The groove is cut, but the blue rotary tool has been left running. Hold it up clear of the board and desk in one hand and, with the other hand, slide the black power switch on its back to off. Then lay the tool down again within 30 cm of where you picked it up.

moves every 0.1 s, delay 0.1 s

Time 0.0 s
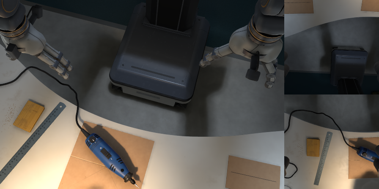C567 R442657331500600500596500473126t500425646i512574647m488574647e449603354 L558642321500600500404500528126t500575645i512426647m488426647e560591343

R500499501 L500499501
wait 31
R503502498498506498500t500502500i500498500m500498500 L496500500498497501500t500497500i500503500m500503500
R505507494496512496500t500511500i500489500m500489500 L490502499496495503500t500489500i500511500m500511500
R507513490495519494500t500512500i500488500m500488500 L484505498495492505500t500488500i500512500m500512500
R510518488494525491500t500510499i500489499m500489499 L479506497494490506500t500490500i500511500m500511500
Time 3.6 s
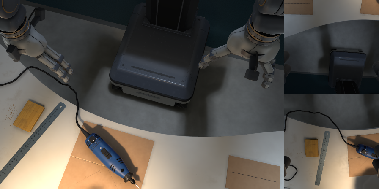C567 R443659329504600496593495462117t500432646i512566647m488566647e448606354 L555643320498600496403499523117t500568646i512434647m488434647e559593345

R512521485494530488500t500507499i500490499m500490499 L474508496492487507500t500493500i500511500m500511500
R512522484494532486500t500506500i500489500m500489500 L470510495491485509500t500494500i500511500m500511500
R512523483495533485500t500506500i500488500m500488500 L468512495491483511500t500494500i500511500m500511500
R513523483496533484500t500506500i500489500m500489500 L467512494491483512500t500494500i500511500m500511500
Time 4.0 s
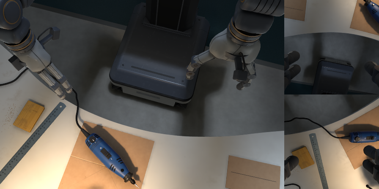C567 R448668322517597484566477428093t500442646i512553647m488553647e445615355 L543647317489598484401489504093t500558646i512447647m488447647e554598350

R513523482497532482500t500508500i500495500m500495500 L466512494491483513500t500493500i500511500m500511500
R513523483498531481500t500508500i500497500m500497500 L466512494491484514500t500492500i500511500m500511500
R513524483500531480500t500501500 L465512494492484515500t500491500i500511500m500511500
R513524483501530479500t500505501i500491500m500491500 L466511494493484515500t500491500i500505500m500505500
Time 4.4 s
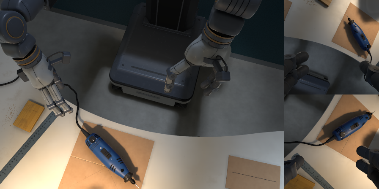C567 R454679314532590471519464409077t500451646i512545647m488545647e443628356 L528652313477591467406470483072t500549646i512460647m488460647e548607357

R513524482502529478500t500501500i500499500m500499500 L466512494493485516500t500491500i500505500m500505500
R513523482503528477500t500504500i500498500m500498500 L466512494493485516500t500491500
R513523483504527476500t500503499i500503500m500503500 L468512495494486516500t500498499i500503499m500503499
R513523484505526475500 L471511495495488515500t500488498i500511498m500511498
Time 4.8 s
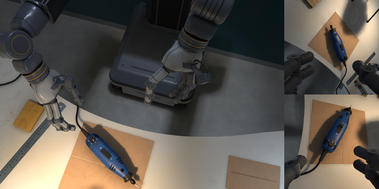C567 R460689306545579459469471410071t500453646i512542647m488542647e442642355 L514658310466581452421448467055t500539646i512466647m488466647e541616362

R512521485505523477500t500501500 L476509496496491513500t500498500i500502500m500502500
R510518486504519480500 L480506497497493511500t500489498i500506499m500506499
R508514490504513484500 L485504498498494508500t500501501i500495501m500495501
R506509494503509489500 L490503499499496506500
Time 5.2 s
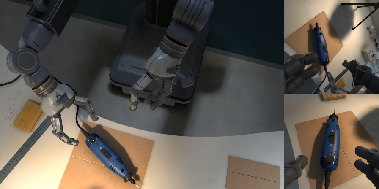C567 R465698299554567449436493423071t500455646i512543647m488543647e441655353 L504661307459572443437433461041t500531645i512472646m488472646e537623365

R503503497501505494500 L495501500t500504501
hold
R500499501
hold
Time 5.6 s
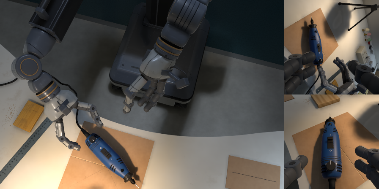C567 R466700298556564447431500427071t500455646i512543647m488543647e441657353 L501662307458570442440431460049t500534646i512467647m488467647e537624365

hold
hold
R500497501 L501498501
L501497501
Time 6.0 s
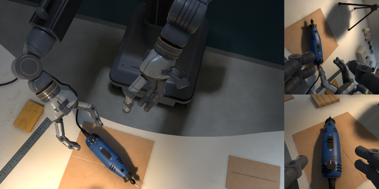C567 R466700298556564447431500427071t500455646i512543647m488543647e441657354 L501662307458570442440431460050t500534646i512467647m488467647e537624365

R501497501
R501498501
hold
hold
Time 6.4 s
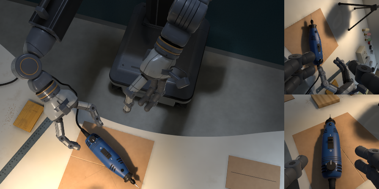C567 R466699298556564447432500427071t500455646i512543647m488543647e441657354 L502662307458570442440431460050t500534646i512467647m488467647e537624365

hold
hold
hold
hold
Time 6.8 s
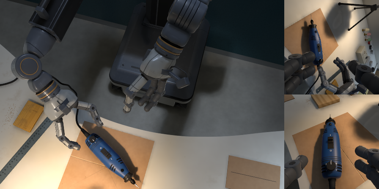C567 R466699298556564447432500427071t500455646i512543647m488543647e441657354 L502662307458570442440431460050t500534646i512467647m488467647e537624365

hold
hold
hold
hold
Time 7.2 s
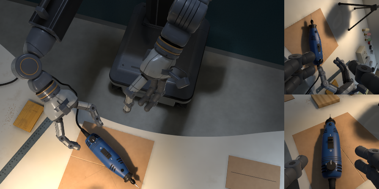C567 R466699298556564447432500427071t500455646i512543647m488543647e441657354 L502662307458570442440431460050t500534646i512467647m488467647e537624365

hold
hold
hold
hold
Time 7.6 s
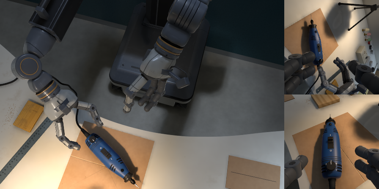C567 R466699298556564447432500427071t500455646i512543647m488543647e441657354 L502662307458570442440431460050t500534646i512467647m488467647e537624365

hold
hold
hold
hold
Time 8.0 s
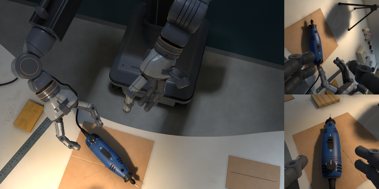C567 R466699298556564447432500427071t500455646i512543647m488543647e441657354 L502662307458570442440431460050t500534646i512467647m488467647e537624365

hold
hold
hold
hold
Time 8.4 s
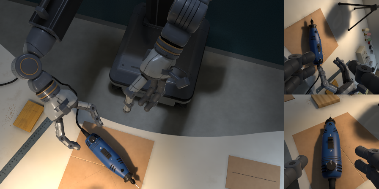C567 R466699298556564447432500427071t500455646i512543647m488543647e441657354 L502662307458570442440431460050t500534646i512467647m488467647e537624365

hold
hold
hold
hold
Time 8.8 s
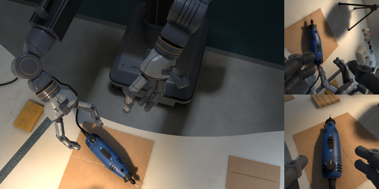C567 R466699298556564447432500427071t500455646i512543647m488543647e441657354 L502662307458570442440431460050t500534646i512467647m488467647e537624365

hold
hold
hold
R501499501
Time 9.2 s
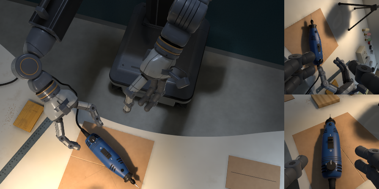C567 R466699298556564447432500427071t500455646i512543647m488543647e441657354 L502662307458570442440431460050t500534646i512467647m488467647e537624365

R503504499
R507510496
R511516492
R513520490
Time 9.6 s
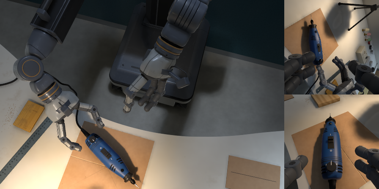C567 R468702297556564447431500427071t500455646i512543647m488543647e443660352 L502662307458570442440431460050t500534646i512467647m488467647e537624365

R514524489
R514525489t500504500i500496500m500496500
R513523490t500505500i500495500m500495500
R510519491t500505500i500495500m500495500
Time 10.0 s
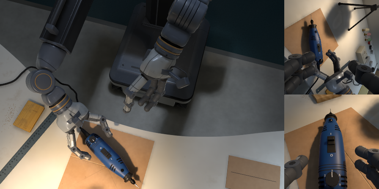C567 R474713292556564448432500427068t500457646i512542647m488542647e448669347 L502662307458570442440431460050t500534646i512467647m488467647e537624365

R508514494t500505500i500495500m500495500
R506509496t500505500i500495500m500495500
R503503498t500505500i500495500m500495500
Rt500505500i500495500m500495500
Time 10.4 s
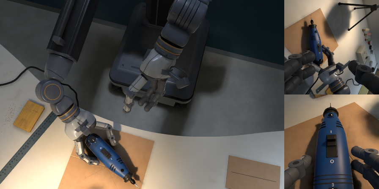C567 R477719289556564448432500427056t500463646i512536647m488536647e449673345 L502662307458570442440431460050t500534646i512467647m488467647e537624365

Rt500505500i500495500m500495500
Rt500505500i500495500m500495500
R500499501t500505500i500499500m500495500
Rt500501500m500499500
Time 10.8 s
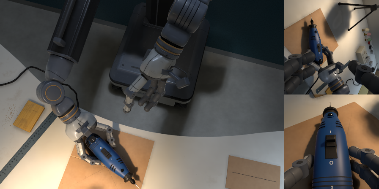C567 R477719289556564447431500427047t500467646i512532647m488531647e449673345 L502662307458570442440431460050t500534646i512467647m488467647e537624365

Rt500513497i500490498m500491498
Rt500525492i500480495m500482495
Rt500533487i500474492m500475492
Rt500531487i500474492
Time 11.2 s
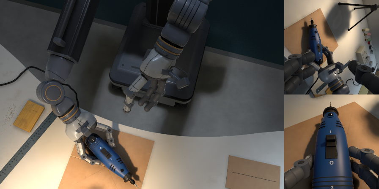C567 R477719289556564447431500427043t500470645i512531646m488530646e449673345 L502662307458570442440431460050t500534646i512467647m488467647e537624365

Rt500532487i500472492m500474492
Rt500531487
hold
hold
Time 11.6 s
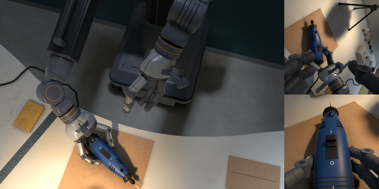C567 R477719289556564447431500427042t500471645i512531646m488530646e449674345 L502662307458570442440431460050t500534646i512467647m488467647e537624365

hold
hold
hold
hold
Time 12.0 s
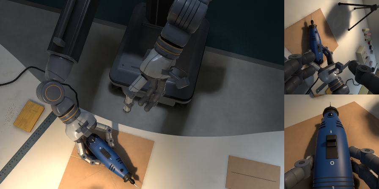C567 R477719289556564447431500427042t500471645i512531646m488530646e449674345 L502662307458570442440431460050t500534646i512467647m488467647e537624365

hold
hold
hold
hold
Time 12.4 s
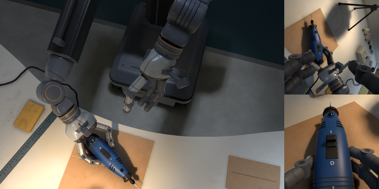C567 R477719289556564447431500427042t500471645i512531646m488530646e449674345 L502662307458570442440431460050t500534646i512467647m488467647e537624365

hold
hold
R500494501499500500500 L497503496
R500489501498500498500 L493507490
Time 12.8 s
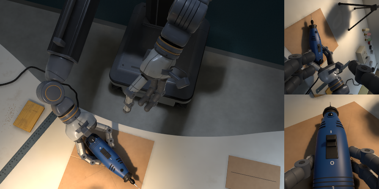C567 R477719289556564447431500427042t500471645i512531646m488530646e449673345 L502662307458570442440431460050t500534646i512467647m488467647e536624364

R500482501496501497500 L488512484
R500476501495502495500 L484515480499499500500
R500470502494502494500 L482516477
R499467502493502493500 L482517477
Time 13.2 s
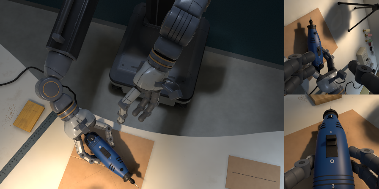C567 R477712289558558443430500428042t500471645i512531647m488530646e448670348 L496668299459570441440431460050t500534646i512467647m488467647e531629356

R500468502492502493500 L484516477
R500473501493501494500 L485515479
R500479501495501495500 L488511484
R500484501496501497500 L492507490
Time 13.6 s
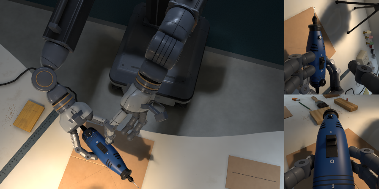C567 R477700289562547437429500430042t500471645i512531647m488530646e447666352 L489675289459570441440431460050t500534646i512467647m488467647e525635347

R500490501 L496502496
R500494501499500499500 L499500499
hold
hold
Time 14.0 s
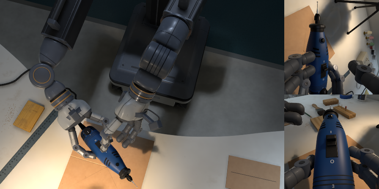C567 R477698289562544435428500431042t500471645i512531647m488530646e446665352 L487677287459569441440430460050t500534646i512467647m488467647e524635345

hold
hold
hold
hold
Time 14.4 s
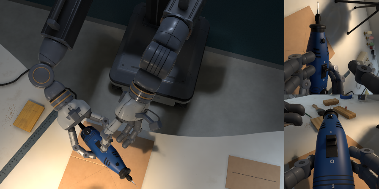C567 R477698289562544435428500430042t500471645i512531647m488530646e446665352 L488677287459569441440430460050t500534646i512467647m488467647e524636345

hold
hold
hold
hold
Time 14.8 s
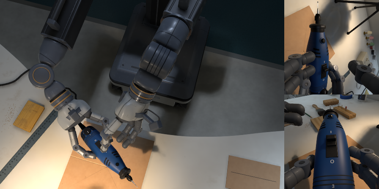C567 R477698289562544435428500430042t500471645i512531647m488530646e446665352 L488677287459569441440430460050t500534646i512467647m488467647e524635345

hold
hold
hold
hold
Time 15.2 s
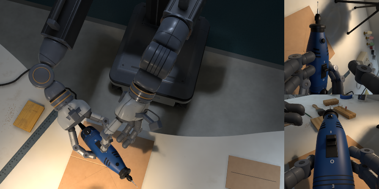C567 R477698289562544435428500430042t500471645i512531647m488530646e446665352 L488677287459569441440430460050t500534646i512467647m488467647e524635345

hold
hold
hold
hold
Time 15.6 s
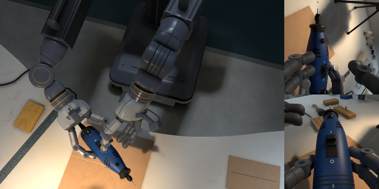C567 R477698289562544435428500430042t500471645i512531647m488530646e446665352 L488677287459569441440430460050t500534646i512467647m488467647e524635345

hold
hold
hold
hold
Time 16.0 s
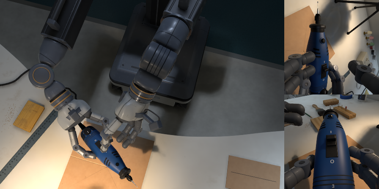C567 R477698289562544435428500430042t500471645i512531647m488530646e446665352 L488677287459569441440430460050t500534646i512467647m488467647e524635345

hold
hold
hold
hold
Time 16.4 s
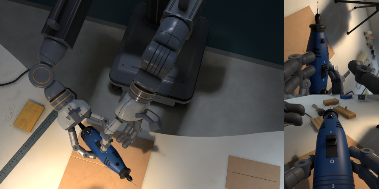C567 R477698289562544435428500430042t500471645i512531647m488530646e446665352 L488677287459569441440430460050t500534646i512467647m488467647e524635345

hold
hold
hold
hold
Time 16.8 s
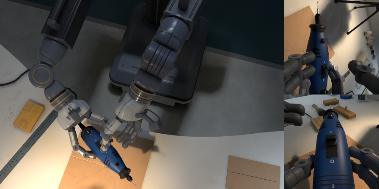C567 R477698289562544435428500430042t500471645i512531647m488530646e446665352 L488677287459569441440430460050t500534646i512467647m488467647e524635345

hold
hold
hold
hold
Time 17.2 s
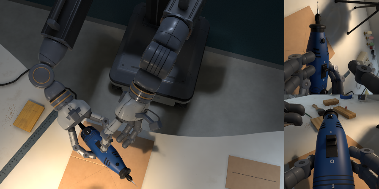C567 R477698289562544435428500430042t500471645i512531647m488530646e446665352 L488677287459569441440430460050t500534646i512467647m488467647e524635345

hold
Rt500531488i500472491
hold
hold
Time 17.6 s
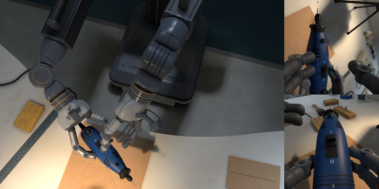C567 R477698289562544435428500430042t500471645i512531647m488530646e446665352 L488677287459569441440430460050t500534646i512467647m488467647e524636345

hold
hold
hold
hold
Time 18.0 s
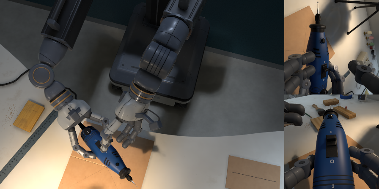C567 R477698289562544435428500430042t500471645i512531647m488530646e446665352 L488677287459569441440430460050t500534646i512467647m488467647e524636345

hold
hold
hold
L497499498
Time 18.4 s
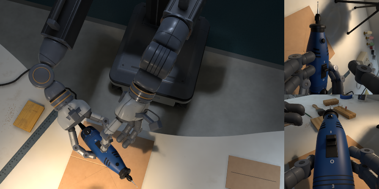C567 R477698289562544435428500430042t500471645i512531647m488530646e446665352 L488677287459569441440430460050t500534646i512467647m488467647e524636345

L494499494
L492500491501500499500
L492500490
L491500490500500499500
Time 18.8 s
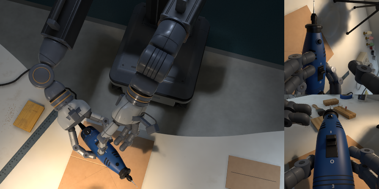C567 R477698289562544435428500430042t500471645i512531647m488530646e447665352 L485677283459570442440431459050t500534646i512467647m488467647e520635341

L491501491500500499500
L491503493
L491504495
L491504501
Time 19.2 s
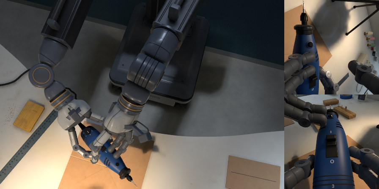C567 R477698289562544435428500430042t500471645i512531647m488530646e447665352 L481679279460571442439432459050t500534646i512467647m488467647e516637337

L490503506
L490501510
L491501511
L491501511
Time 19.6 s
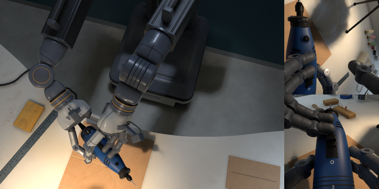C567 R477698289562544435428500431042t500471645i512531647m488530646e446665352 L477680281460571442439432459049t500534646i512467647m488468647e513638340

L493501510
L496500506
Lm500498500
L503497499501500500500
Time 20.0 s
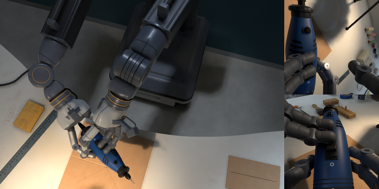C567 R476698290562544435428500431042t500471645i512531646m488530646e446666353 L475681284460571441439432460049t500534646i512468647m488468647e512638341

L507493496
L512489496m500497500
L515486500m500499500
L517488506
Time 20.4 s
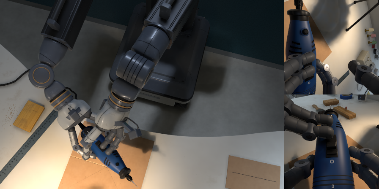C567 R477698289562544435428500430042t500471645i512531647m488530646e447665352 L478678282460571442439432459050t500534646i512467647m488466647e515635340

L518492509m500501500
L516494510
L513495509
L508497506
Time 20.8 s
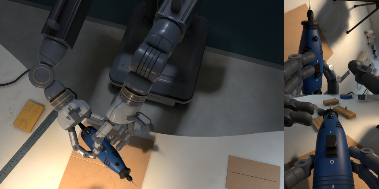C567 R477698289562544435428500430042t500471645i512531647m488530646e447665352 L485675286460571442439432459050t500534646i512467647m488467647e521634344

L504498503
hold
hold
hold
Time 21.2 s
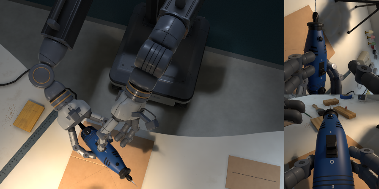C567 R477698289562544435428500430042t500471645i512531647m488530646e447665352 L486675287460571442439432459050t500534646i512467647m488467647e522633345

hold
hold
hold
hold
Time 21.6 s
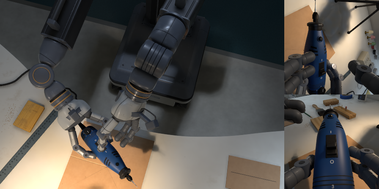C567 R477698289562544435428500430042t500471645i512531647m488530646e447665352 L486675287460571442439432459050t500534646i512467647m488467647e522633345

hold
hold
hold
hold
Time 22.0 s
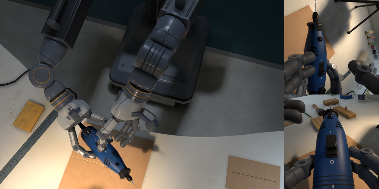C567 R477698289562544435428500430042t500471645i512531647m488530646e447665352 L486675287460571442439432459050t500534646i512467647m488467647e522633345

hold
hold
hold
hold
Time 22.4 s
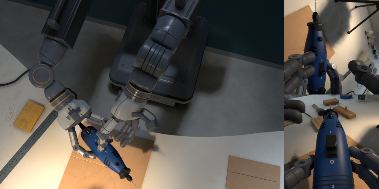C567 R477698289562544435428500430042t500471645i512531647m488530646e447665352 L486675287460571442439432459050t500534646i512467647m488467647e522633345

hold
hold
hold
hold
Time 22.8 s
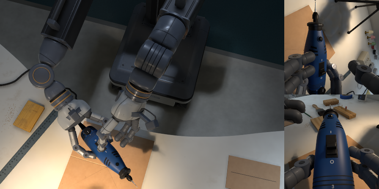C567 R477698289562544435428500430042t500471645i512531647m488530646e447665352 L486675287460571442439432459050t500534646i512467647m488467647e522633345

hold
hold
R500501500501500501500 L505494506
R500505499502499502500 L511490513
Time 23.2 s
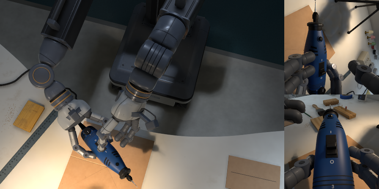C567 R477698289562545436428500430042t500471645i512531647m488530646e447665352 L487675287460571442439432459050t500534646i512467647m488467647e522633345

R501510497503499503500 L519486520
R501513496504499504500 L524484523
R500518496506499506500 L529483524
R500521496507498507500 L532484523
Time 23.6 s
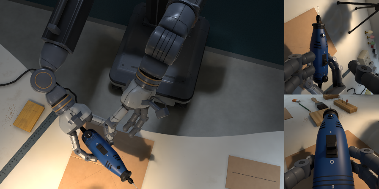C567 R477705287560553440429500429042t500471645i512531647m488530646e448667348 L496669296460571442439432459050t500534646i512467647m488467647e530629354

R500523497507498507500 L536486520
R501522498506498507500 L537487518
R500519500504499504500 L536489516
R500514501502500502500 L533491513
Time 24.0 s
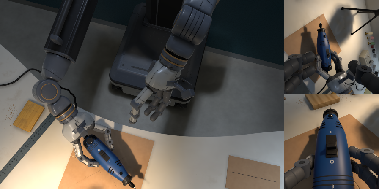C567 R477714286557563446431500427042t500471645i512531647m488530646e449671342 L509664303460571442439432459050t500534646i512467647m488467647e543625363

R499509501 L526494510
R500505501t500530489i500472490 L518495507
L510496504
R500499501
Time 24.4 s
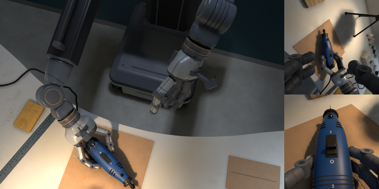C567 R477719286556564447431500428042t500470645i512531646m488529646e449674342 L519662307460571442439432459050t500534646i512467647m488467647e550624366

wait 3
R501499501t500524492i500479494m500481495
Rt500508498i500493499m500493499
Rt500499500i500501500m500501500
Rt500498500i500502500m500502500
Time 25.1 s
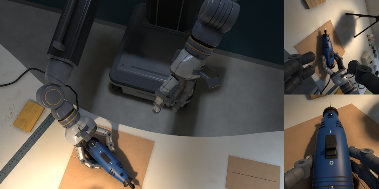C567 R477719286556564447431500428046t500468645i512533647m488531647e449674342 L519662307460571442439432459050t500534646i512467647m488467647e550624366

Rt500497500i500503500m500503500
Rt500496500i500503500m500503500
R500499501t500494500i500505500m500505500
Rt500496500i500503500
Ri500501500
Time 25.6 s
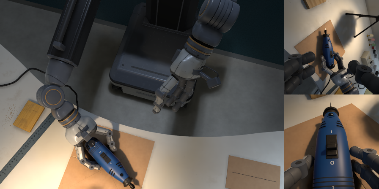C567 R477719286556564447431500428055t500463645i512537646m488535647e449674342 L519662307460571442439432459050t500534646i512467647m488467647e550624366

hold
R500497501t500496500i500504500m500504500
R499491502t500487500i500512500m500513500
R496484505t500487500i500513500m500513500
R492474509
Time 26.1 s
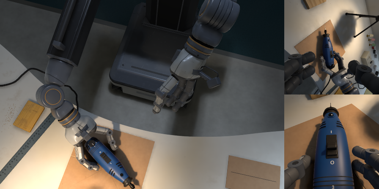C567 R477717287556564447431500428072t500455646i512544647m488544647e449672343 L519662307460571442439432459050t500534646i512467647m488467647e550624366

R488466512
R484463516
R481463520
R480466521
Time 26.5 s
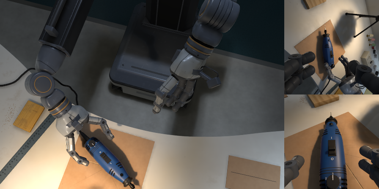C567 R471704292556564447431500428084t500449645i512550647m488550647e444659349 L519662307460571442439432459050t500534646i512467647m488467647e550624366

R481470520
R485476516
R490483511
R495490506
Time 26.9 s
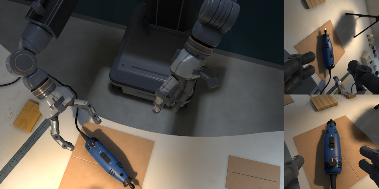C567 R463693299556564447431500428084t500449645i512550647m488550647e438651355 L519662307460571442439432459050t500534646i512467647m488467647e550624366

hold
hold
hold
hold
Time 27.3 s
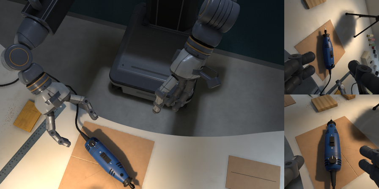C567 R462692300556564447431500428084t500449645i512550647m488550647e438651356 L519662307460571442439432459050t500534646i512467647m488467647e550624366

hold
hold
hold
hold
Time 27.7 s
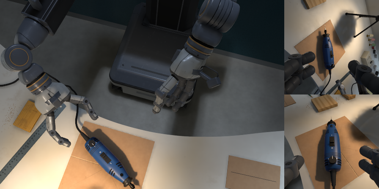C567 R463692300556564447431500428084t500449645i512550647m488550647e438651356 L519662307460571442439432459050t500534646i512467647m488467647e550624366

hold
hold
hold
hold
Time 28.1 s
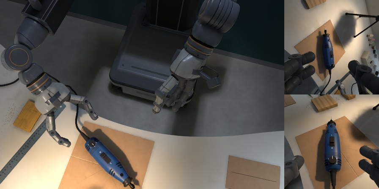C567 R463692300556564447431500428084t500449645i512550647m488550647e438651356 L519662307460571442439432459050t500534646i512467647m488467647e550624366

done
